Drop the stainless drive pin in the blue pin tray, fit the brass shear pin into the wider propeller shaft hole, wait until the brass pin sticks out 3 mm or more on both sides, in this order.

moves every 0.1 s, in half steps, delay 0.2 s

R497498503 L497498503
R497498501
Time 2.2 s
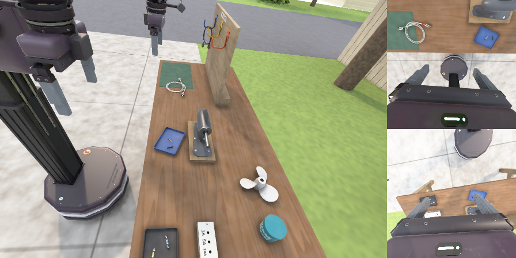C544 R444559330500600500502500600110e369483312 L469570436500600500499500400110e414491488

R499496497501500498500
R500494489501498496500 L497500501
R501494481505496493500
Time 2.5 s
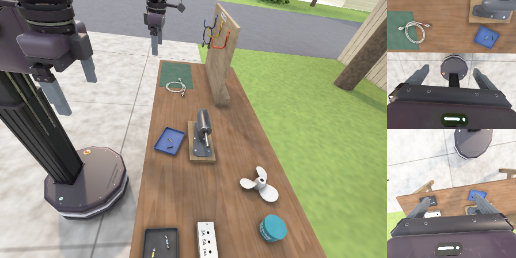C544 R444559330500600500502500600110e369483312 L469570436500600500499500400110e414491488

R500492472507496492500
R498492465508496490500
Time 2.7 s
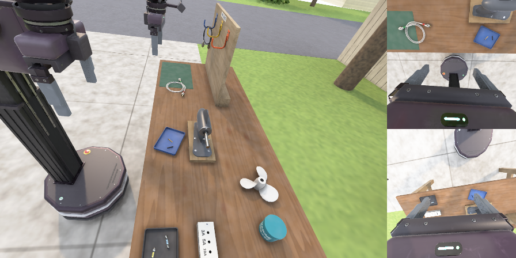C544 R444558328502600501501499600110e367485310 L469570436500600500499500400110e414491488

R499492457509494488500
R501494453509490486500
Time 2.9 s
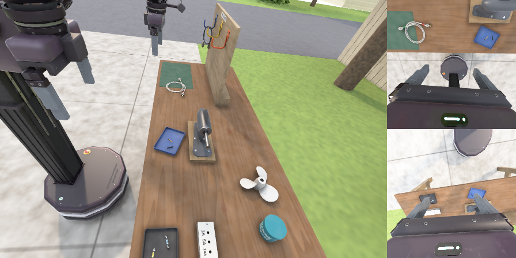C544 R444557324505600504499496600110e364487307 L469570436500600500499500400110e414491488

R500498449510488485500
R499504446511488483500
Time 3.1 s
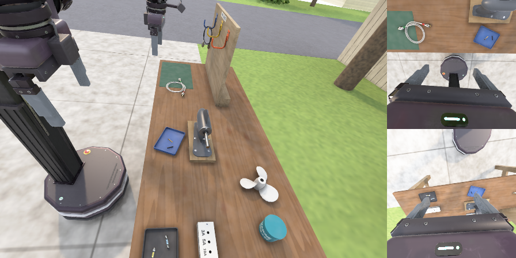C544 R445557319510599508496492600110e361490304 L469570436500600500499500400110e414491488

R499512446512486481500
R498520448512482481500e477560459
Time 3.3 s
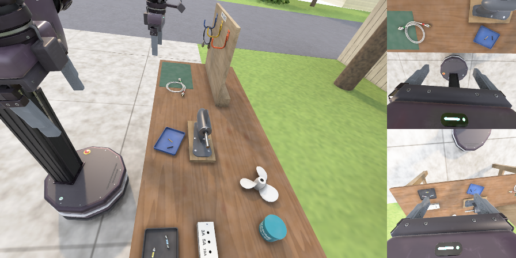C544 R445557314514598512492489599110e359492302 L469570436500600500499500400110e414491488

R501530453510478478500e482570459
R506540462510476478500e486572463
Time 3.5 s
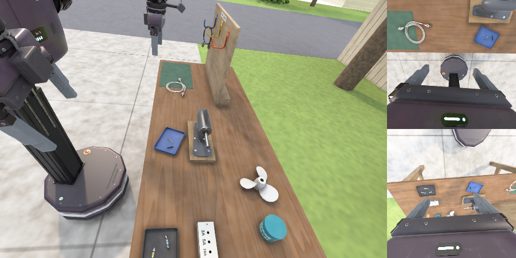C544 R445559307522596519483484597110e353501296 L469570436500600500499500400110e414491488

R511548472509472478500e500576466
R516556485509468478500e506582468
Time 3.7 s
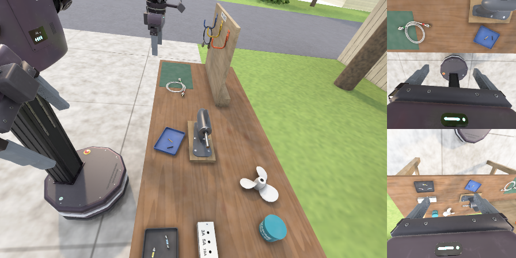C544 R446563301528593526473482595110e351509291 L469570436500600500499500400110e414491488

R523562500507464477500e517584472
R533566515504460474500e532586478
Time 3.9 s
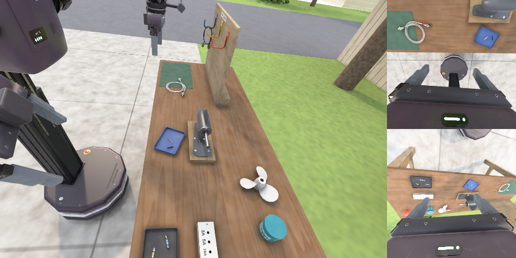C544 R447569298532589533461481590110e351519288 L469570436500600500499500400110e414491488

R541566533502456473500e542580484
R547566550499452474500e557576490
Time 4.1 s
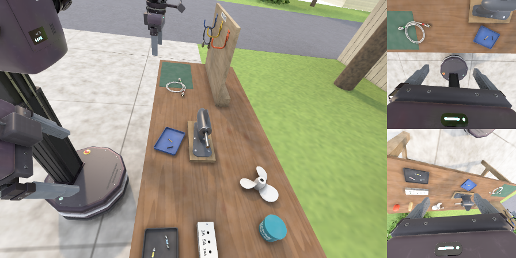C544 R451576299535585540446483583110e354528285 L469570436500600500499500400110e414491488

R553562563496448473500e570572497
R559554576490444470500e578562504 Le502500494
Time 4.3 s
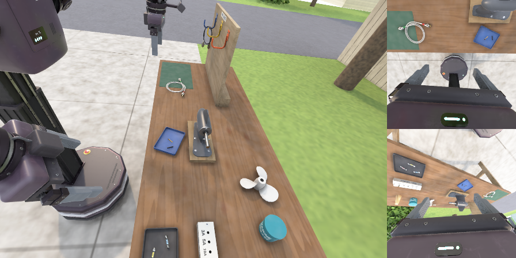C544 R456584302535581547431489571110e359536284 L469570436500600500499500400110e414491488

R559544587486442469500e582548510
R564532595482436468500e595536521
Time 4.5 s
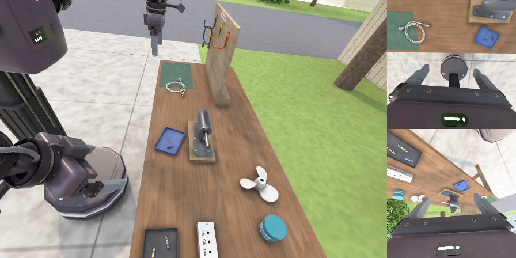C544 R461589308534579551420496560110e363540284 L469570436500600500499500400110e414491488

R559528598480436469500e597522526
R556518594476436467500e593506531
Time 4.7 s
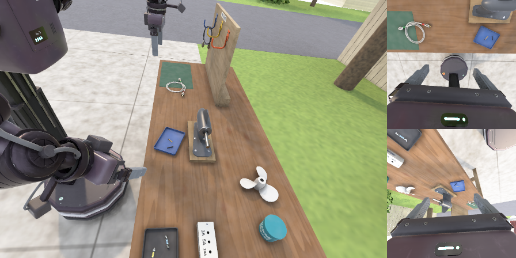C544 R470596320530578556407511534110e377547286 L469570436500600500499500400110e414491489

R552512593472434466500e593494538
R549508591470432467500e594484547
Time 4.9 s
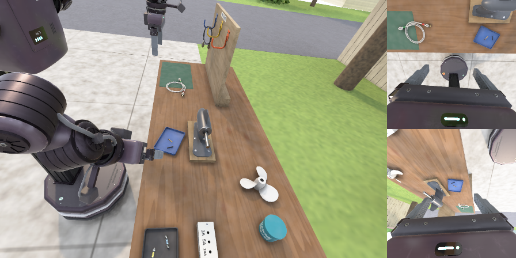C544 R477599330525579556403524509110e387547289 L469570436500600500499500400110e414491488

R544506587467432468500e590472551
R539502577466434470500e583464553
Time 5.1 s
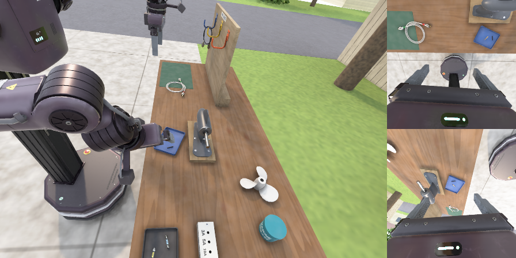C544 R483600340521582553409536480110e397546294 L469570436500600500499500400110e414491488

R536496563466438472500e570456557
R533490549465442474500e561456558
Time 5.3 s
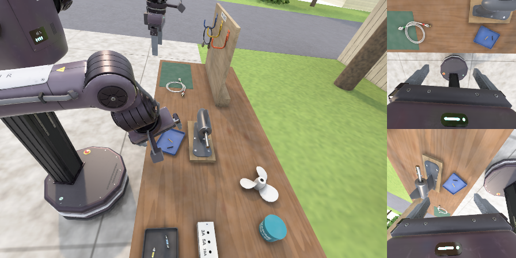C544 R488601349517586547422541452110e406541300 L469570436500600500499500400110e414491488

R531486537462446475500e553452559
R530482529464450478500e544452558
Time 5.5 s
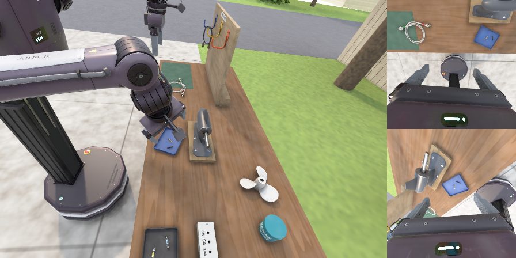C544 R493600356516591539441541430110e412536305 L469570436500600500499500400110e414491488

R531476520465456480500e535456554
R528474515469460482500e529456552
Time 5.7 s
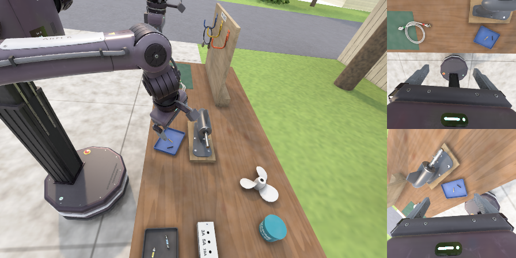C544 R495599358516593532456536418110e415533308 L469570436500600500499500400110e414491488

R525474507470466484500e523460547
R522474504473472487500e518468543
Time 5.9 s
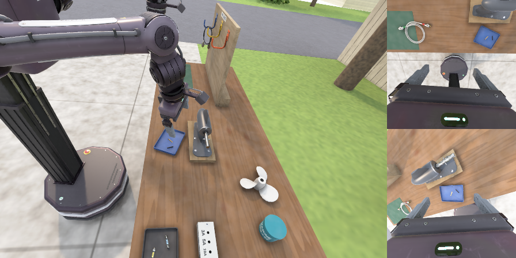C544 R500596361519596520478524406110e420526316 L469570436500600500499500400110e414491488

R519476501476476489500e515474538
R515478499482480491500e510478530
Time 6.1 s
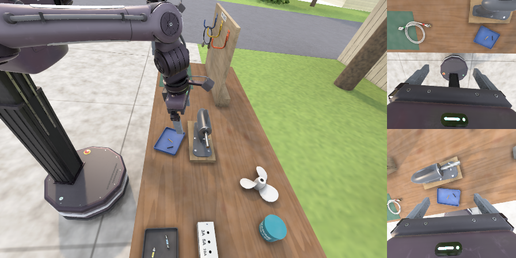C544 R503594361523597512491514401110e421522320 L469570436500600500499500400110e414491488

R509482499487486495500
R504488501491492496500
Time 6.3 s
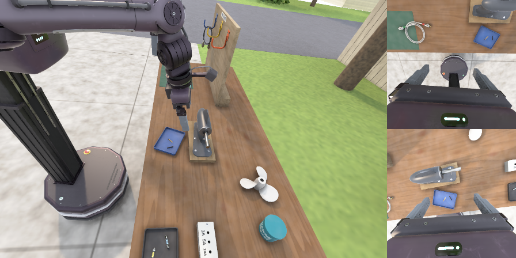C544 R505591361526597506500506400110e422519323 L469570436500600500499500400110e414491488

R500494500
hold
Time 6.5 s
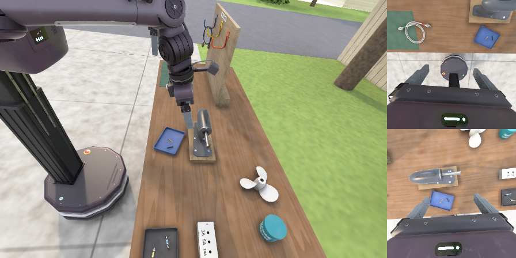C544 R506590361526596503504502400110e422518324 L469570436500600500499500400110e414491488

R497498501
hold
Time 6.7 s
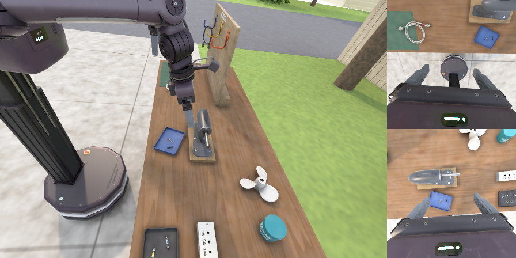C544 R507589361527596502506500400110e422518324 L469570436500600500499500400110e414491488

hold
hold
hold
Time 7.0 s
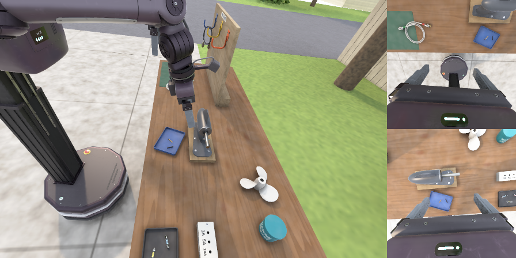C544 R507589361527596502506500400110e422518325 L469570436500600500499500400110e414491488

R493498502
hold
R495496502
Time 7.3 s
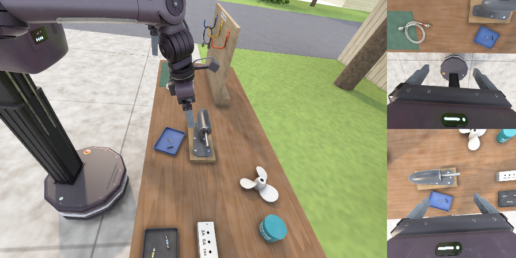C544 R507589361527596502506500400110e422518325 L469570436500600500499500400110e414491488

hold
hold
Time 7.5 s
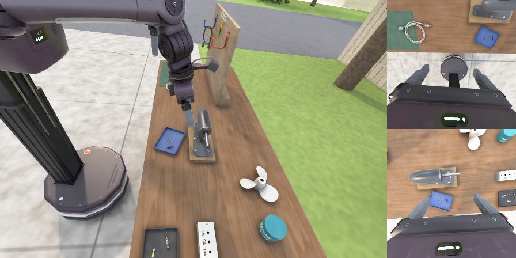C544 R506589361527596502506500400110e422518324 L469570436500600500499500400110e414491488

R504516501500500500460
R508534501500500500460
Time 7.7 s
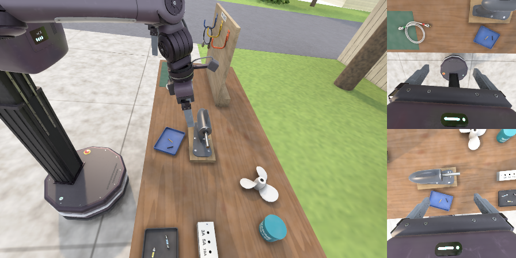C544 R506589361527596502506500400110e422517324 L469570436500600500499500400110e414491488

R512548502498500499460
R516556502
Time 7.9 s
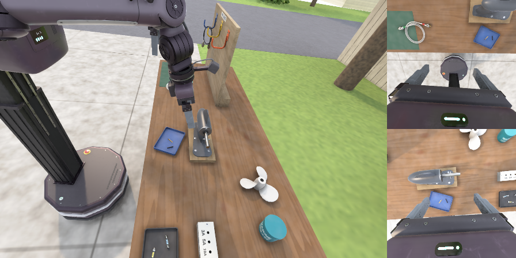C544 R508593361527596502506500400110e423519325 L469570436500600500499500400110e414491488

R516562502
R514560503501500498460
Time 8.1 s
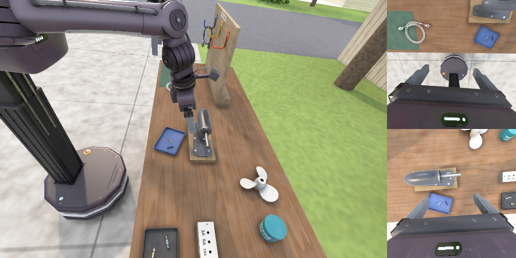C544 R510599361527596501506500400100e425522327 L469570436500600500499500400110e414491488

R514556503501500498460
R512552502500500500460
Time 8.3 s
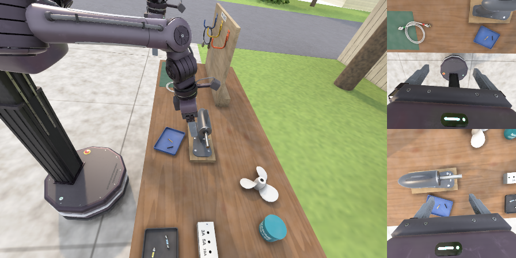C544 R512606362527596501506500400072e427526328 L469570436500600500499500400110e414491488

R510538502500500500460
R506522502501500498463
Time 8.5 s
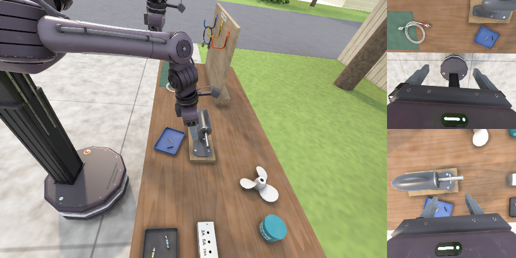C544 R513611362527596502506500400060e427528329 L469570436500600500499500400110e414491488

R499510502
hold
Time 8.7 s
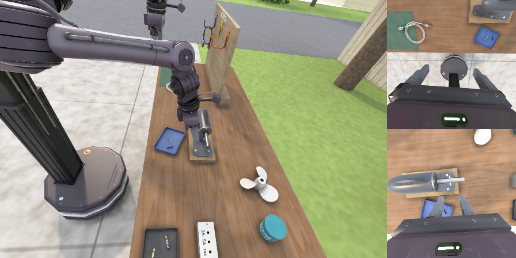C544 R515615362527596502506500400024e429531331 L469570436500600500499500400110e414491488

hold
hold
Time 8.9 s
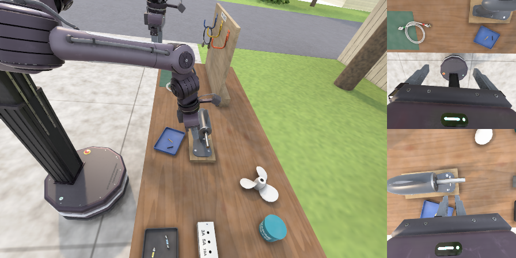C544 R515616362528596502506500400016e429531331 L469570436500600500499500400110e414491488

hold
hold
R510508502
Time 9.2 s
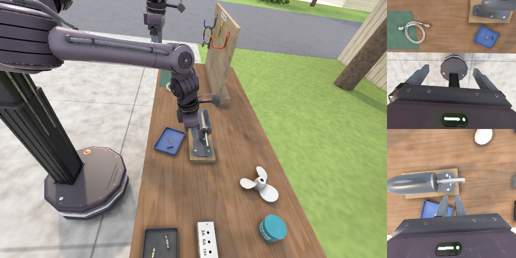C544 R515616362528596502506500400016e429531330 L469570436500600500499500400110e414491488

R520518503
R522522504
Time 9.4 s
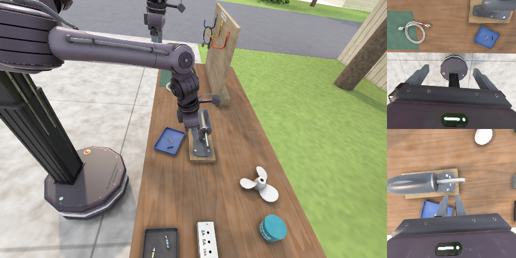C544 R516616362528596502506500400016e429532332 L469570436500600500499500400110e414491488

R520520503
R514514503
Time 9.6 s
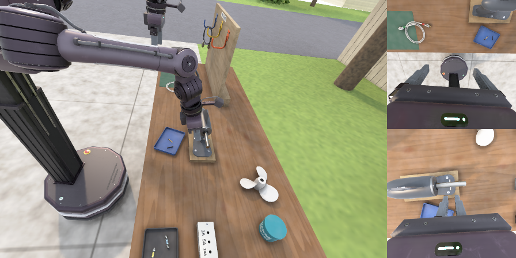C544 R519619362528596502506500400016e431534336 L469570436500600500499500400110e414491488

R510508502
R502504501
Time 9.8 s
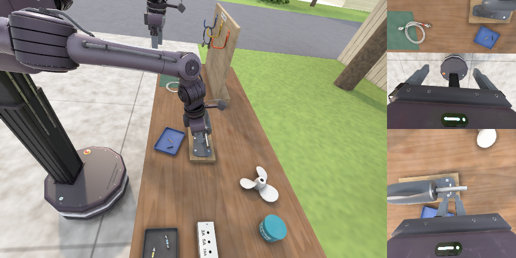C544 R521621363527596502506500400016e432536339 L469570436500600500499500400110e414491488

hold
R496498499
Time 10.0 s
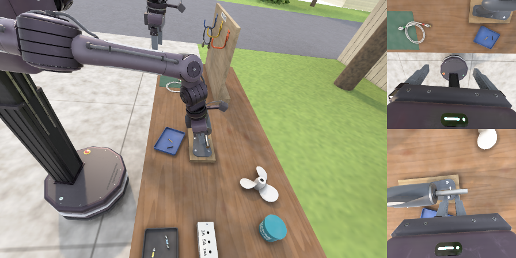C544 R522622363528596502506500400016e432537340 L469570436500600500499500400110e414491488

R496498499500500500484
hold
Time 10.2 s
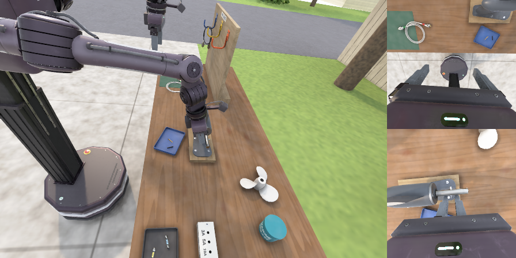C544 R522622363528596502506500400016e432537340 L469570436500600500499500400110e414491488

hold
hold
hold
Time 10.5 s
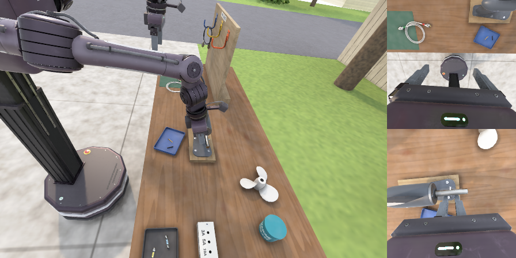C544 R522622362528596502506500400016e432537340 L469570436500600500499500400110e414491488

hold
hold
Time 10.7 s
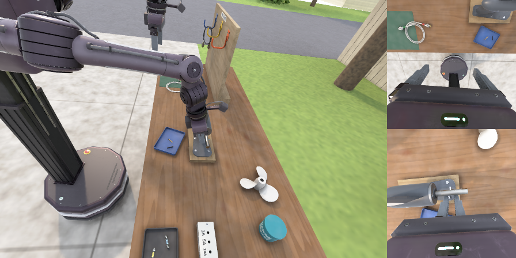C544 R522622362528596502506500400004e432537340 L469570436500600500499500400110e414491488

hold
hold
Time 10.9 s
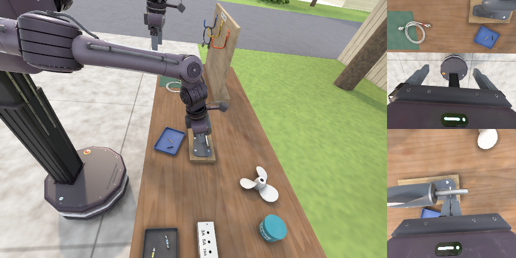C544 R522622362527596502506500400003e432537340 L469570436500600500499500400110e414491488

hold
hold
R496498499
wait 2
R488498498
R479498498
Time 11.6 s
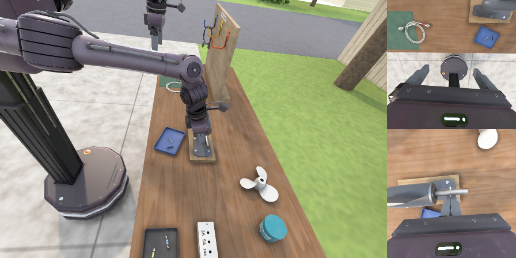C544 R522622362528596502506500400003e432537340 L469570436500600500499500400110e414491488

R475498497
R477498498
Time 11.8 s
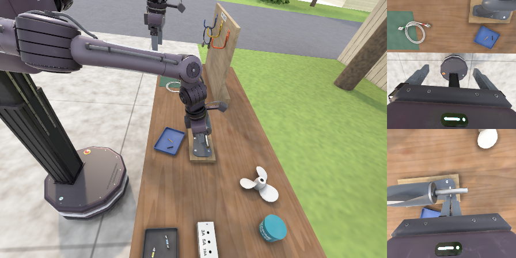C544 R520622362528596502506500400003e432536337 L469570436500600500499500400110e414491488

R477498500
R475498499500502500500
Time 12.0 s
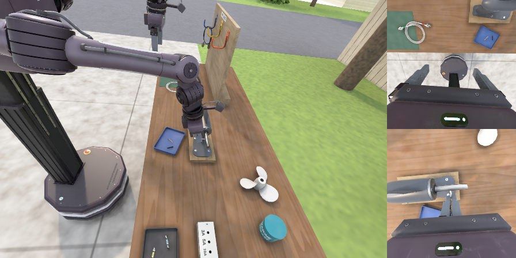C544 R518622362528596502506500400003e431535335 L469570436500600500499500400110e414491488

R465498502502512505500
R453502510503526510500
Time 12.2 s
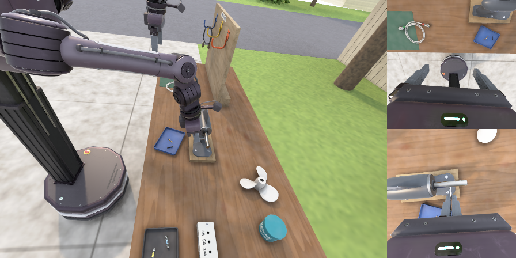C544 R516622362528596501505500400003e430535334 L469570436500600500499500400110e414491488

R444512534504540517500
R440520561505550519500
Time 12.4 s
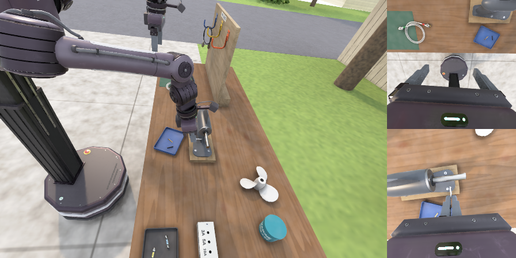C544 R511622363525597500495501400003e429535330 L469570436500600500499500400110e414491488

R441524580507556522500e521518562
R444528584507556522500e518512576
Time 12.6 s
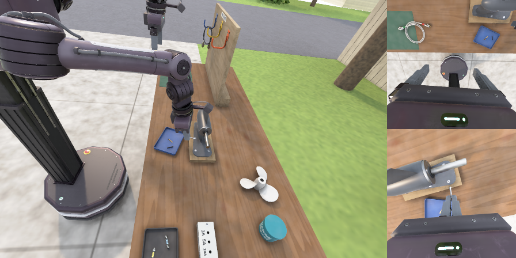C544 R505625369517598499476503403003e431537334 L469570436500600500499500400110e414491488

R452536576505554521500e518522576
R459546563506546517500e513532567 Le504504495
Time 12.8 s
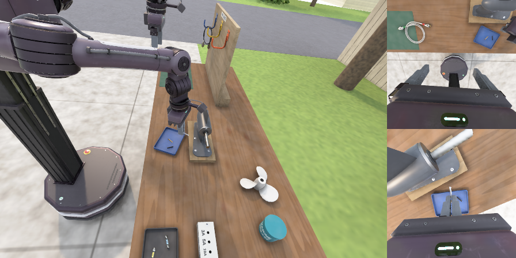C544 R499628378509600498456502410003e433538341 L469570436500600500499500400110e414491488

R472550541505528510500e508530546
R486546520e504526529
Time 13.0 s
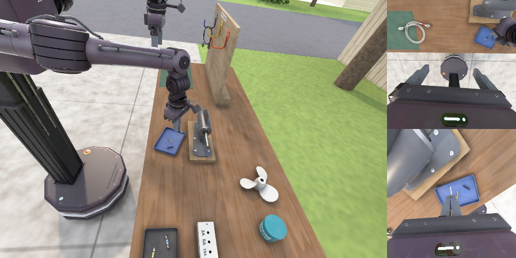C544 R496632384503600499443501418003e434539344 L469570437500600500499500400110e414491488

R492538505e503524520
R496522499
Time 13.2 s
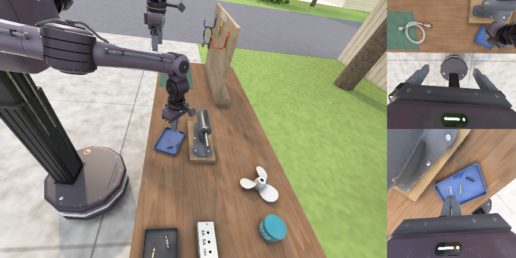C544 R493637388500600500436500423003e434542349 L469570436500600500499500400110e414491488

R498510499
hold
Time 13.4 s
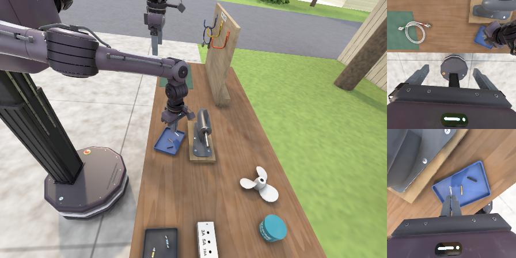C544 R493641388500600500436500423003e434545351 L469570436500600500499500400110e414490489

hold
hold
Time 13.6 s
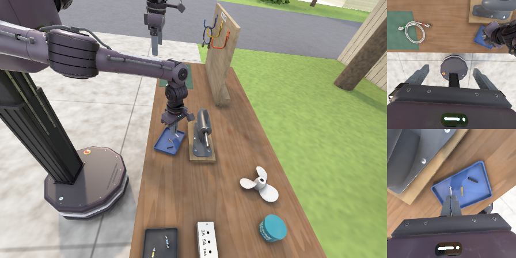C544 R493642388500600500437500423003e434545351 L469570436500600500499500400110e414490489

R498508499
R500518500
R499520502
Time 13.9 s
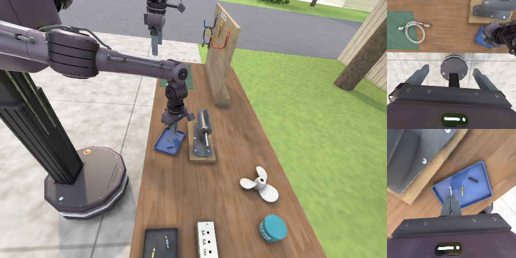C544 R493642388500600500437500423003e434546351 L469570436500600500499500400110e414490489

R497516501500500500513
R498508499
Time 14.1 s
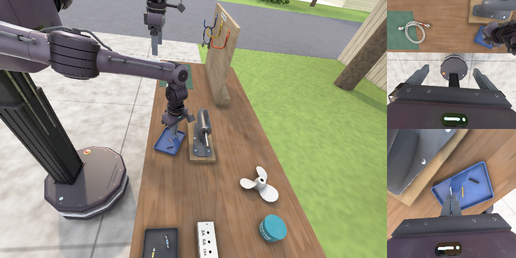C544 R494645388500600500437500423003e434547353 L469570436500600500499500400110e414490489

hold
R496498499
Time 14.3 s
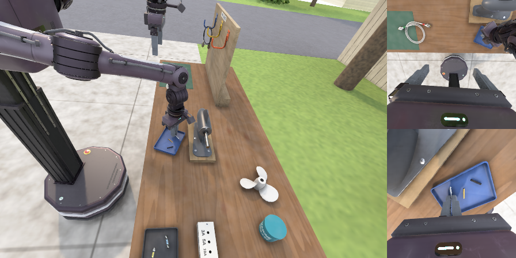C544 R494646389500600500436500423003e434548353 L469570436500600500499500400110e414490489

hold
hold
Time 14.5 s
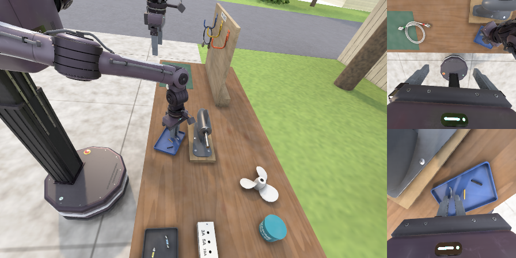C544 R494647389500600500437500423016e434548353 L469570436500600500499500400110e414490489

R495486496497500497500
R494476493492500493500
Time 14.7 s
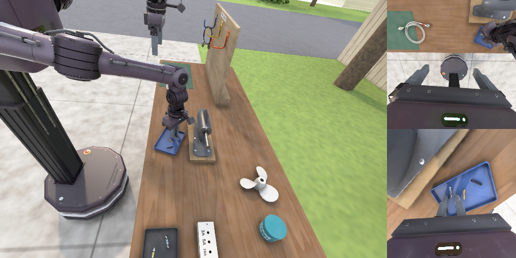C544 R494647388500600500437500423016e434548353 L469570436500600500499500400110e414490489

R486478480492500488500
R478486468490500488500
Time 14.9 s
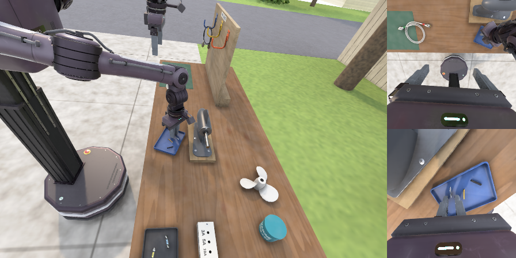C544 R494645388502600498437500423016e434546351 L469570436500600500499500400110e414490489

R479494471491500490500
R484504481494500493500
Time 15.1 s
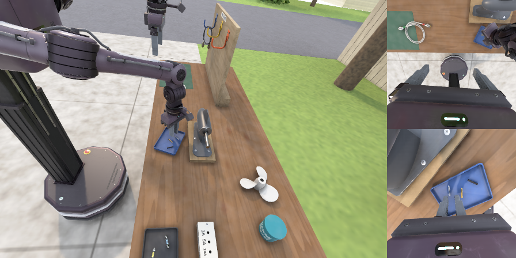C544 R492643385506600495436500423016e434544345 L469570437500600500499500400110e414490489

R489510489
R493512495
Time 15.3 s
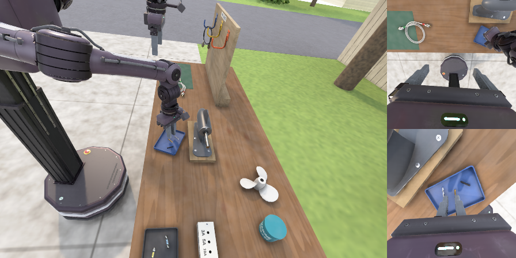C544 R490643383510599492437500423016e433544342 L469570436500600500499500400110e414490489

hold
hold
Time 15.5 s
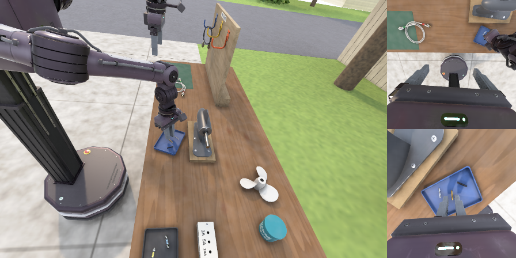C544 R490644382511599491436500423016e433545342 L469570436500600500499500400110e414490489

hold
R498504499
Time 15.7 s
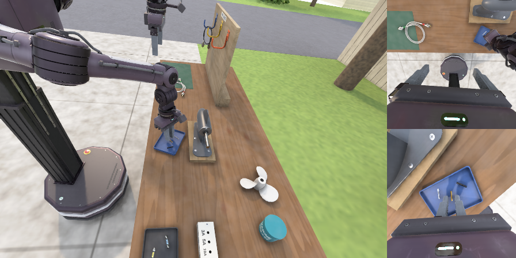C544 R490645382510599491436500423016e433545342 L469570436500600500499500400110e414490489

R498512499
R498514499
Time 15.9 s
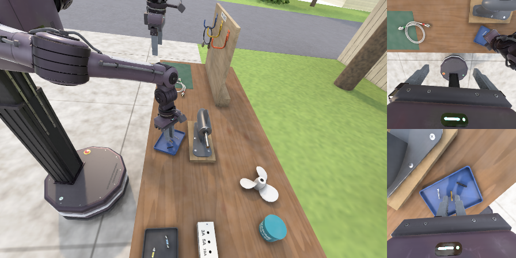C544 R490645382510599491436500423016e433545342 L469570436500600500499500400110e414490489

R499510502
R497504501
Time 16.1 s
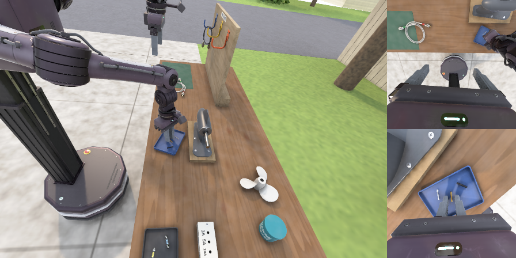C544 R490647381510599491436500423016e433546343 L469570436500600500499500400110e414490489

hold
hold
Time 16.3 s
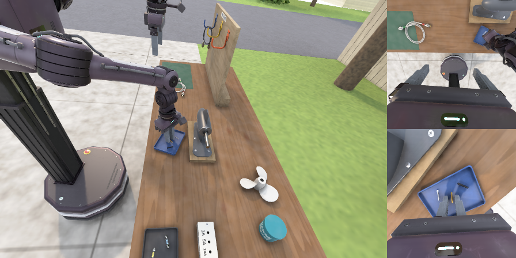C544 R490648382510599491437500423016e433546343 L469570436500600500499500400110e414490489

R498500499501500498484
hold
R496500499500500500500
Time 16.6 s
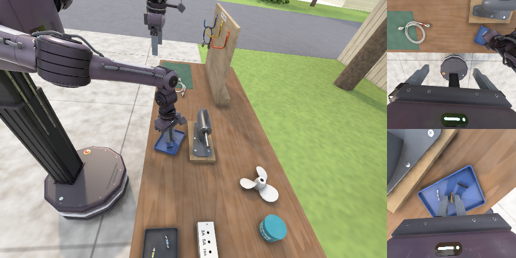C544 R490648382511599491437500423016e433546343 L469570436500600500499500400110e414490489

hold
hold
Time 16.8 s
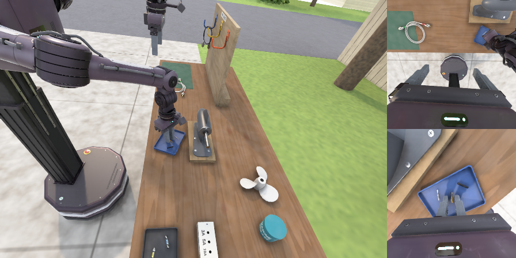C544 R490648382511599491437500423016e433546342 L469570436500600500499500400110e414490489

hold
hold
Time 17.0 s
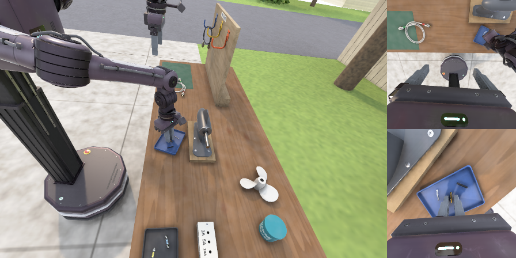C544 R490648382511599491437500423003e433546342 L469570436500600500499500400110e414490489

hold
hold
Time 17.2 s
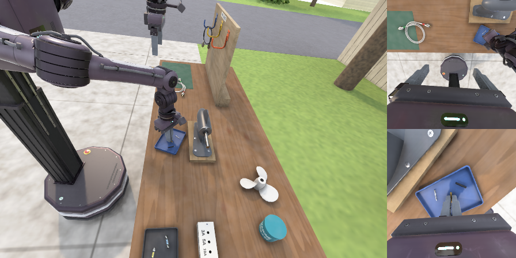C544 R490648382511599491437500423003e433546342 L469570436500600500499500400110e414490489

R498496499
R498488499
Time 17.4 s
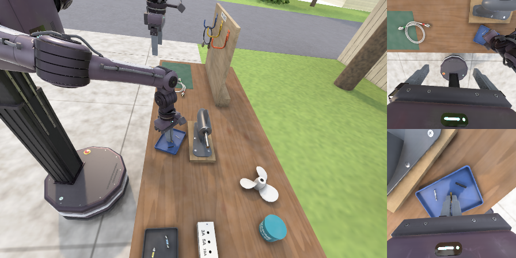C544 R490648382511599491437500423003e433546342 L469570436500600500499500400110e414490489

R497472501500496500500
R500456500500490500500
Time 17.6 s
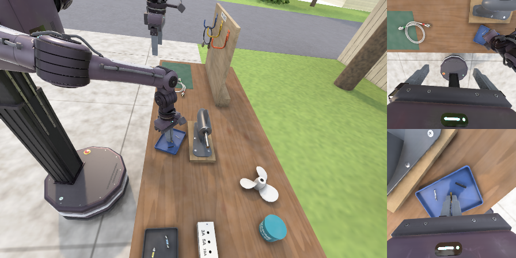C544 R490647381511599491437500423003e433546342 L469570436500600500499500400110e414490489

R511434487500472500500
R525422473500452500500
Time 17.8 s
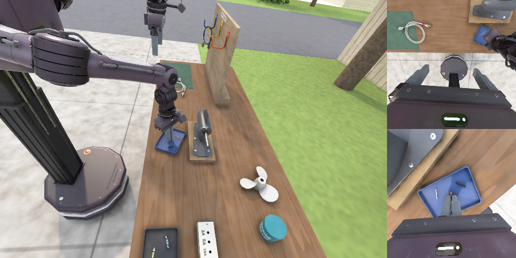C544 R490642381511599492439500420003e433543341 L469570436500600500499500400110e414490489

R545430455500442500500
R559444441500442500500
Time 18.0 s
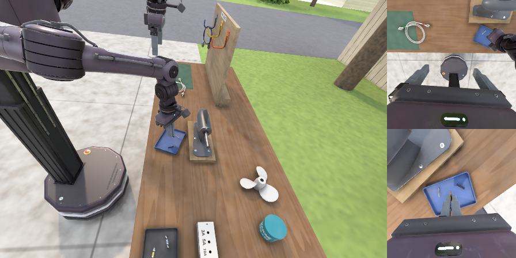C544 R493634379512599494455500411003e432538338 L469570436500600500499500400110e414490489

R562454440500448500500e499474508
R557460445501454498500e502478518
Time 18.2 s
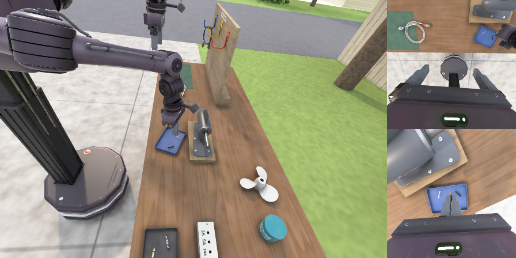C544 R499628372513599497476500403003e431534336 L469570436500600500499500400110e414490489

R547470460501464498500
R542478475499474497500
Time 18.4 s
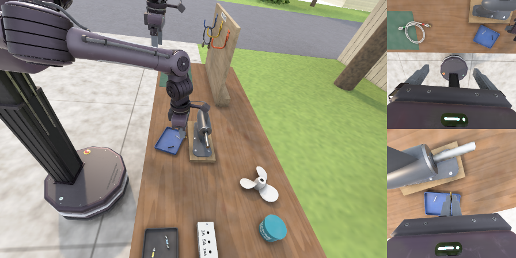C544 R505625367513599499489500401003e431532337 L469570436500600500499500400110e414491489

R537488488498486499500
R534494496
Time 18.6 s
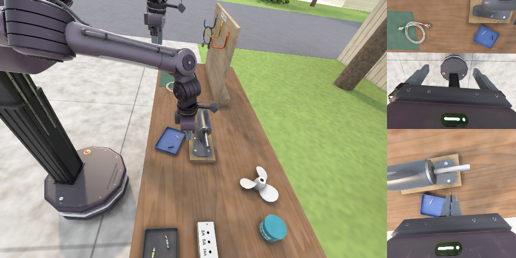C544 R511621363514599501504500400003e432531340 L469570436500600500499500400110e414491488

R528498500
R521498502
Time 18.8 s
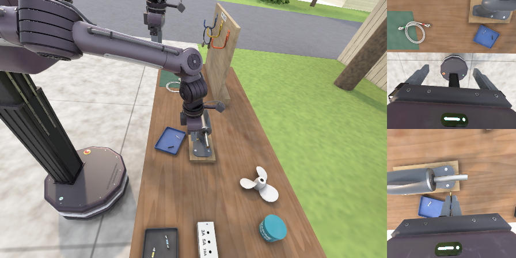C544 R516621362513599501506500400003e433533347 L469570436500600500499500400110e414491488

R507496503
hold
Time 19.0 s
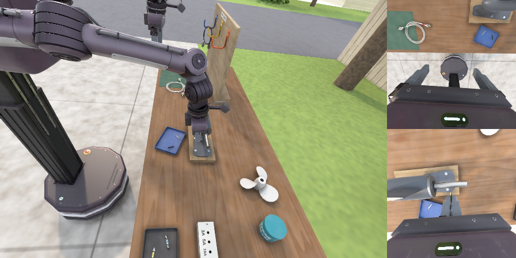C544 R519621362513599501506500400003e434535352 L469570436500600500499500400110e414491488

hold
hold
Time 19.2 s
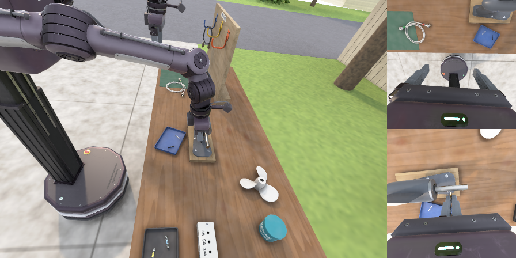C544 R519620363514599501506500400003e435536353 L469570436500600500499500400110e414491488

hold
hold
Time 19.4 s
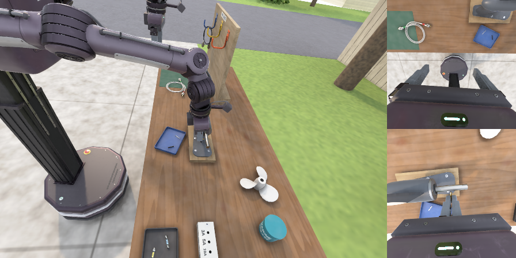C544 R519620362514599501506500400003e435536353 L469570436500600500499500400110e414491489

hold
R492500499
hold
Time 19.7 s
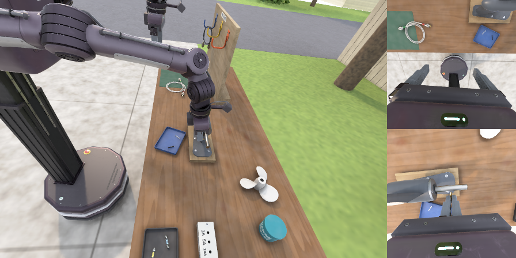C544 R519620362514599501506500400003e435536353 L469570436500600500499500400110e414491488

R492498499
hold
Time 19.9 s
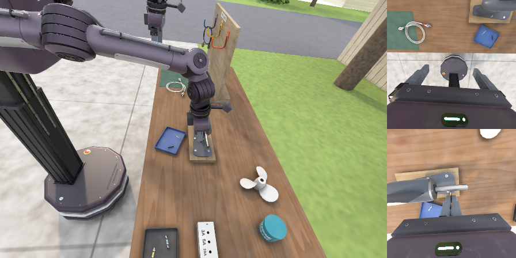C544 R519621362514599501506500400003e435536352 L469570436500600500499500400110e414491488

hold
hold
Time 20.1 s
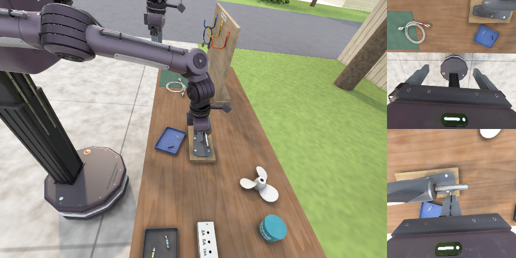C544 R519621362514599501506500400003e434535352 L469570436500600500499500400110e414491488

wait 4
R496498500
R497498501
R497498501
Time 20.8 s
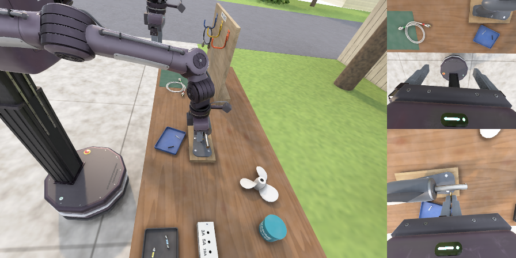C544 R519621362514599501506500400003e434535352 L469570436500600500499500400110e414491488

R497498501
R496498499
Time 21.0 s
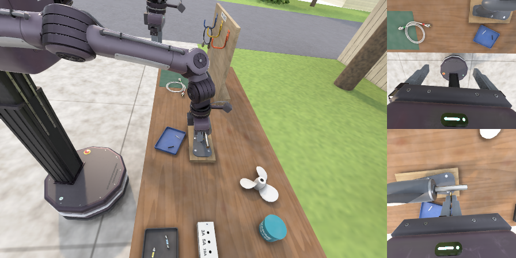C544 R519621362514599501506500400003e435536353 L469570436500600500499500400110e414491488

R496498500
R497500501
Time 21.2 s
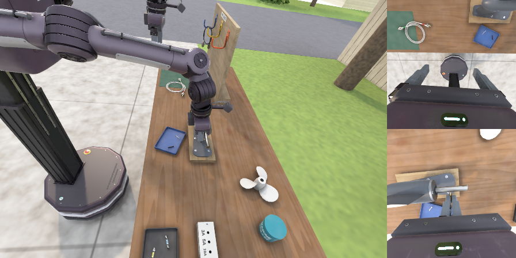C544 R520620362514599501506500400003e435537355 L469570436500600500499500400110e414491488

R498498499
R496498500
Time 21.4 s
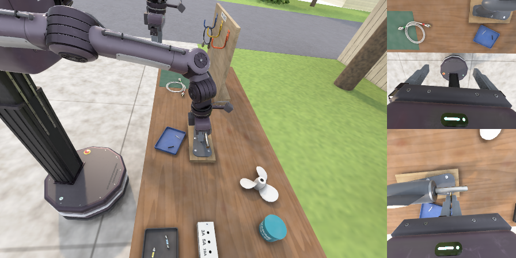C544 R521621362514599501506500400003e435538356 L469570436500600500499500400110e414491488

hold
hold
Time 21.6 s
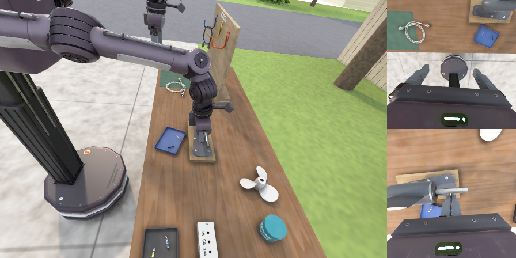C544 R521621362514599501506500400003e435538357 L469570436500600500499500400110e414491488

hold
hold
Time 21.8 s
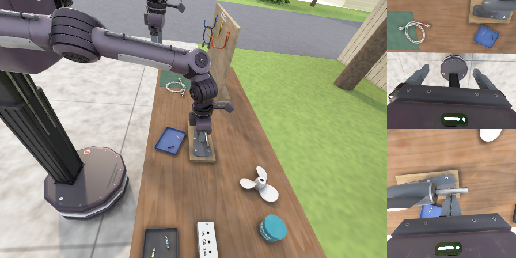C544 R521621362514599501506500400003e435538358 L469570436500600500499500400110e414491488

hold
R490498498
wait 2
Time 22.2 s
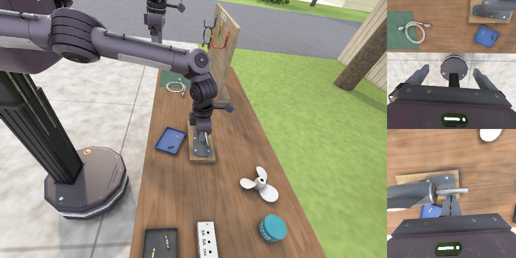C544 R521621362514599501506500400003e435538357 L469570436500600500499500400110e414491488

hold
R494498500
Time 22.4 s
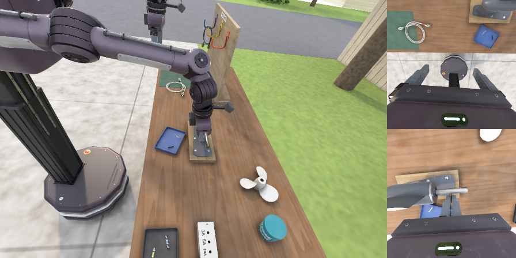C544 R521621362514599501506500400003e435538357 L469570436500600500499500400110e414491489

R496498500500500500510
hold
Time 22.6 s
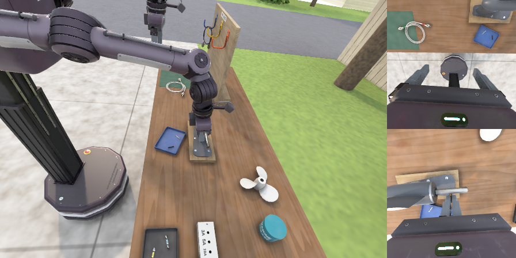C544 R521621362514599501506500400003e435538357 L469570436500600500499500400110e414491489

hold
hold
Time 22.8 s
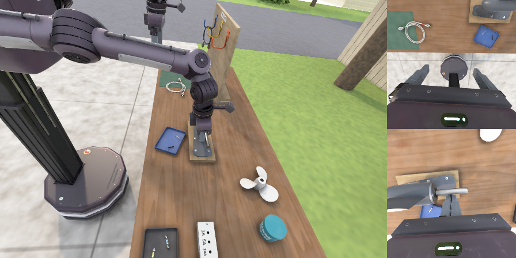C544 R521621362513599501506500400003e435539358 L469570436500600500499500400110e414491488

hold
hold
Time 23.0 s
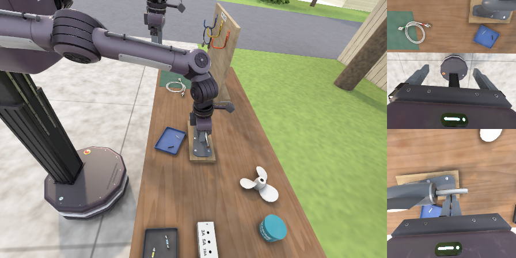C544 R522621363514599501506500400010e435539358 L469570436500600500499500400110e414491488

R490498498
R482504497
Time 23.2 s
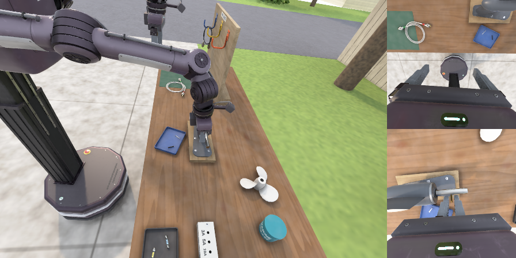C544 R522621363514599501506500400013e435539358 L469570436500600500499500400110e414491488

R475506497
R475504497
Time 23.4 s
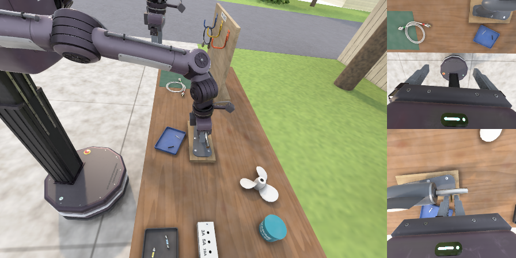C544 R521621362514599501506500400013e435538356 L469570436500600500499500400110e414491488

R481502499
R487500501
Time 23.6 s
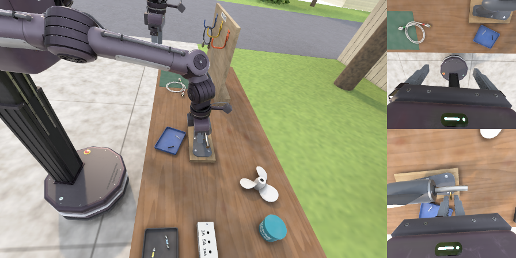C544 R519622362514599501506500400013e434536352 L469570436500600500499500400110e414491489

hold
hold
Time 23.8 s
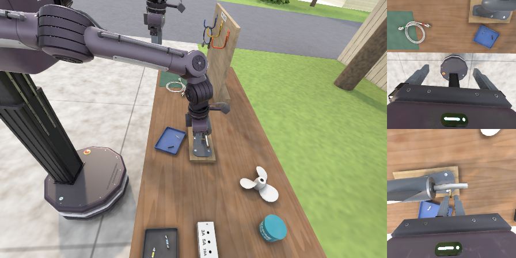C544 R518622362514599501506500400013e434536351 L469570436500600500499500400110e414491488

R493498502500500500487
hold
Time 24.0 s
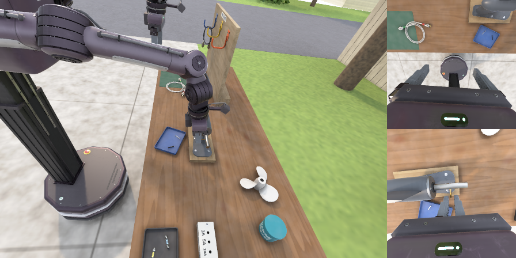C544 R518622362514599501506500400013e434535350 L469570436500600500499500400110e414491488

hold
hold
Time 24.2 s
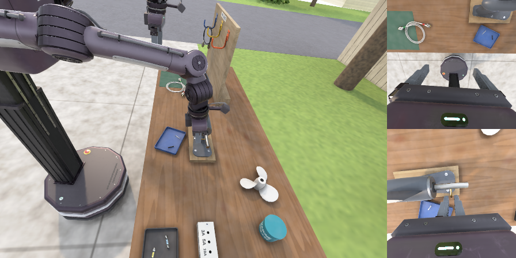C544 R518622362514599501506500400013e434535350 L469570436500600500499500400110e414491488

hold
hold
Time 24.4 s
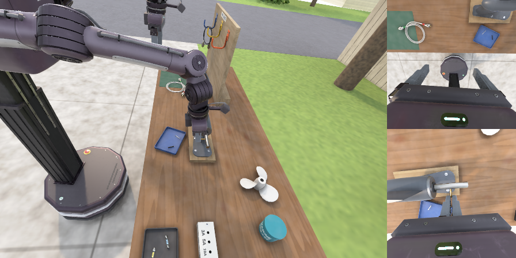C544 R518622362514599501506500400003e434535350 L469570436500600500499500400110e414491488

hold
R498498499
R503498499
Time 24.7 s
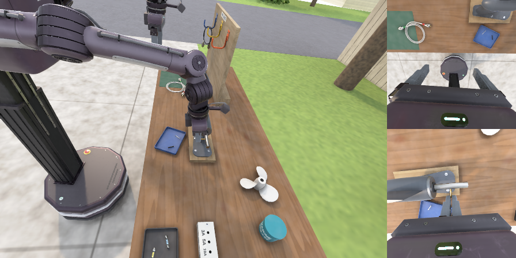C544 R518622362514599501506500400003e434535350 L469570436500600500499500400110e414491488

R506498500e503528542
R508498501e502530546
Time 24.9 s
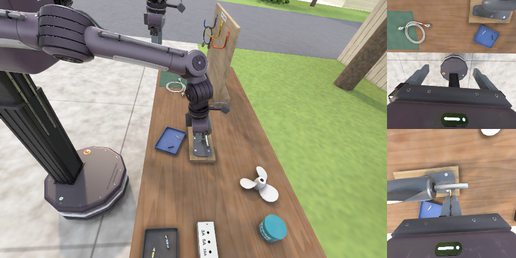C544 R518622362513599501506500400003e435536352 L469570436500600500499500400110e414491488

R504500501e502528539
R502498501e500524532
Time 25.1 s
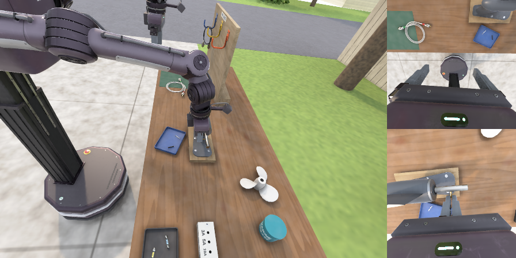C544 R520622362513599501506500400003e435539356 L469570436500600500499500400110e414491488

Re500518522
hold
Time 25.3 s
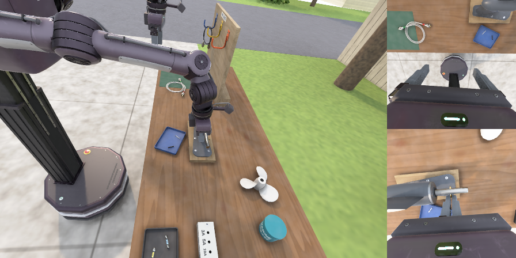C544 R521622362513599501506500400003e435541359 L469570436500600500499500400110e414491488

hold
R492498499500500500513
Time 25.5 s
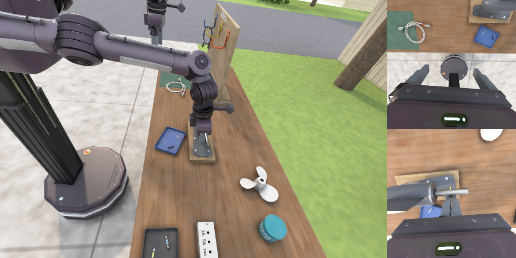C544 R521622362513599501506500400003e435541360 L469570436500600500499500400110e414491488

hold
hold
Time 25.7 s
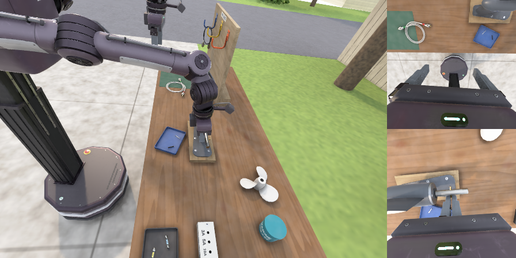C544 R522622362513599501506500400003e435542360 L469570436500600500499500400110e414491488

hold
hold
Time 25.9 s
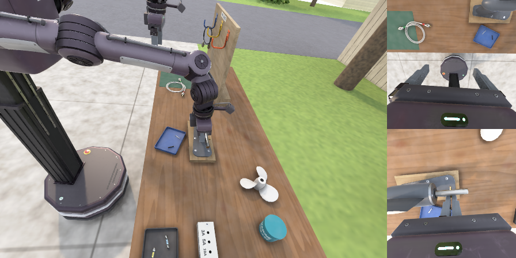C544 R522622363513599501506500400003e435542361 L469570436500600500499500400110e414491488

hold
R489498500
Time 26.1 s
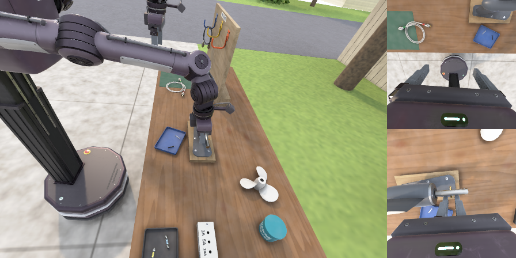C544 R522622362513599501506500400016e435542361 L469570436500600500499500400110e414491488

R479488498
R469474497501500498512
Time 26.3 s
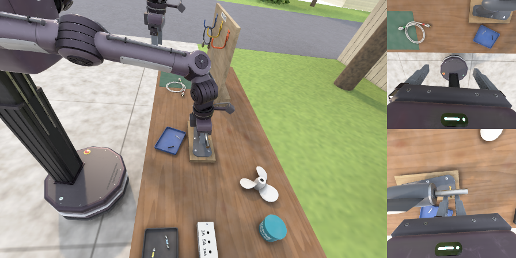C544 R522622362513599501506500400016e435542361 L469570436500600500499500400110e414491488

R461452496
R455436495500500500509
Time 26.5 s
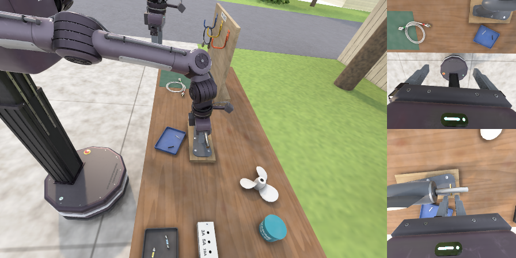C544 R519619363514599501506500400028e435537353 L469570437500600500499500400110e414491489

R458436499
R465446502499500502503
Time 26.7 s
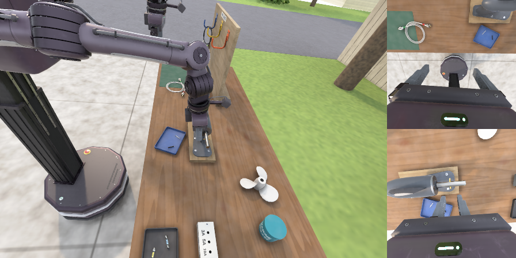C544 R515612362515599501506500400037e433530343 L469570436500600500499500400110e414491489

R475462503
R482478502
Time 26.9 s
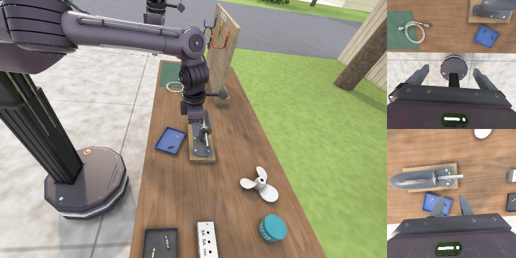C544 R512606361515599500506500400040e431526339 L469570436500600500499500400110e414491488

R489490500
R494496500
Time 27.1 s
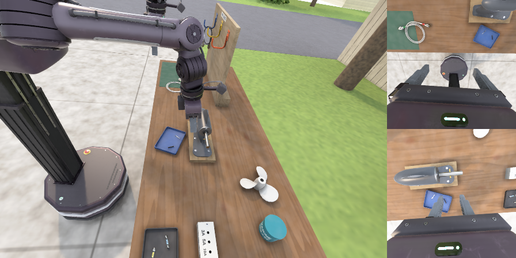C544 R510603362514599500506500400040e430525337 L469570436500600500499500400110e414491488

hold
hold
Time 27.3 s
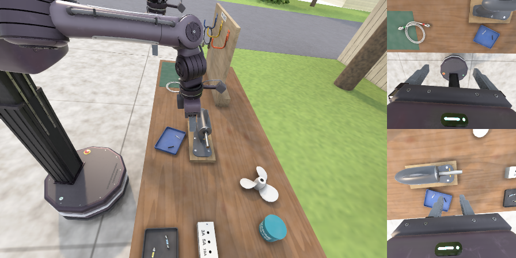C544 R510603362514599500506500400040e430524337 L469570436500600500499500400110e414491488

hold
hold
R497498501
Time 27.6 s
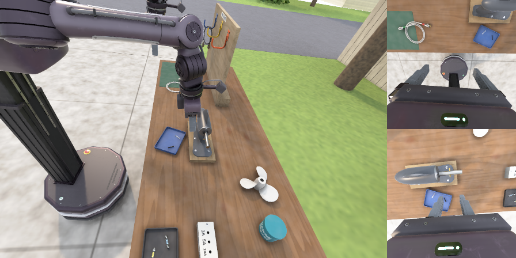C544 R510603362514599500506500400040e430524337 L469570436500600500499500400110e414491488

R499498502
R499500502
hold
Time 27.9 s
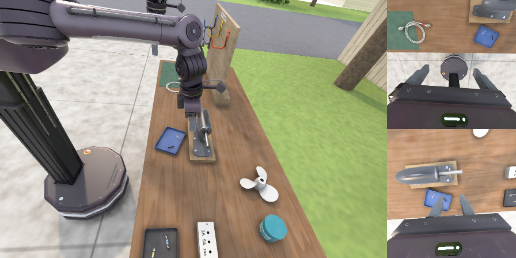C544 R510603362514599500506500400040e430524338 L469570436500600500499500400110e414491488

hold
hold
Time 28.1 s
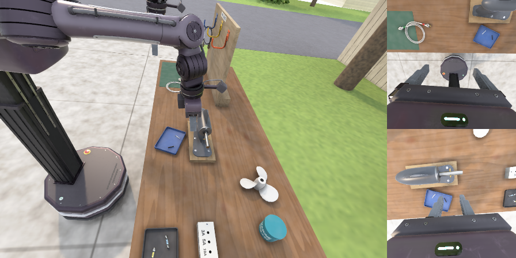C544 R510603362514599500506500400040e430525338 L469570436500600500499500400110e414491488

hold
hold
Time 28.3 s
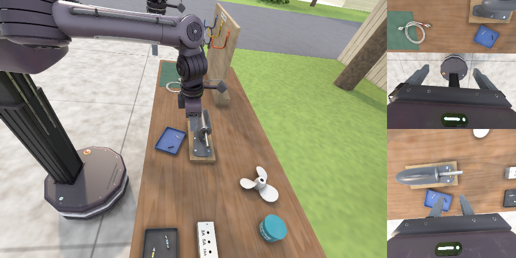C544 R510603362514599500506500400040e430525338 L469570436500600500499500400110e414491488

hold
hold
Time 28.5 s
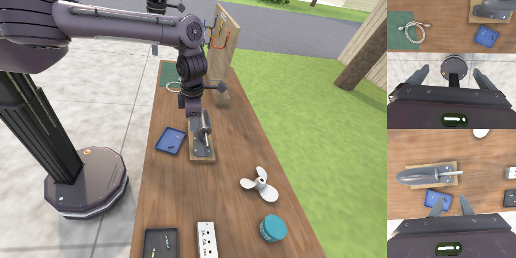C544 R510603362514599500506500400040e430525338 L469570436500600500499500400110e414491488

hold
hold
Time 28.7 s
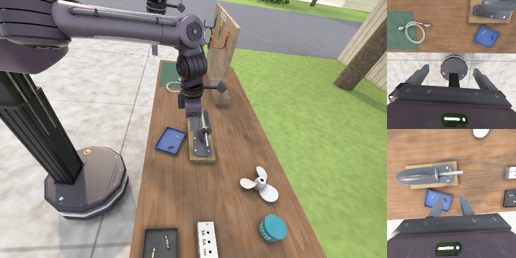C544 R510603362514599500506500400040e430525338 L469570436500600500499500400110e414491488

hold
hold
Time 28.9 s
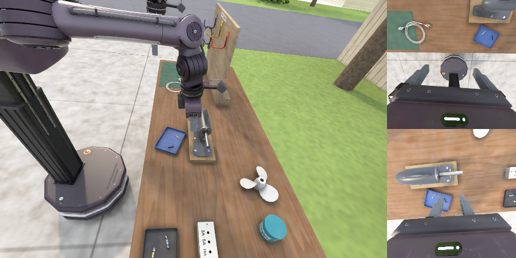C544 R510603362514599500506500400040e430525338 L469570436500600500499500400110e414491488

hold
hold
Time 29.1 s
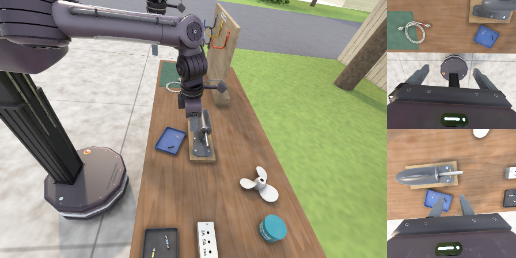C544 R510603362514599500506500400040e430525338 L469570436500600500499500400110e414491488

hold
hold
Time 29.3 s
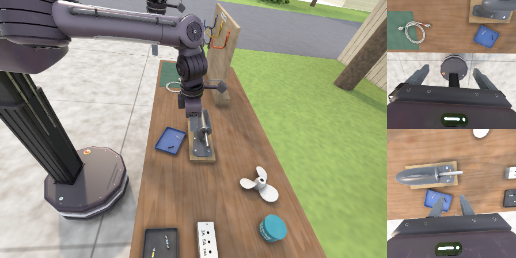C544 R510603362514599500506500400040e430525338 L469570436500600500499500400110e414491488

hold
hold
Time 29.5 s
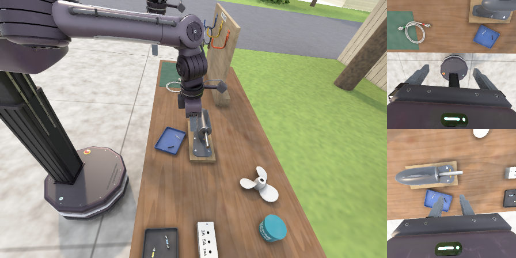C544 R510603362514599500506500400040e430525338 L469570436500600500499500400110e414491488

done
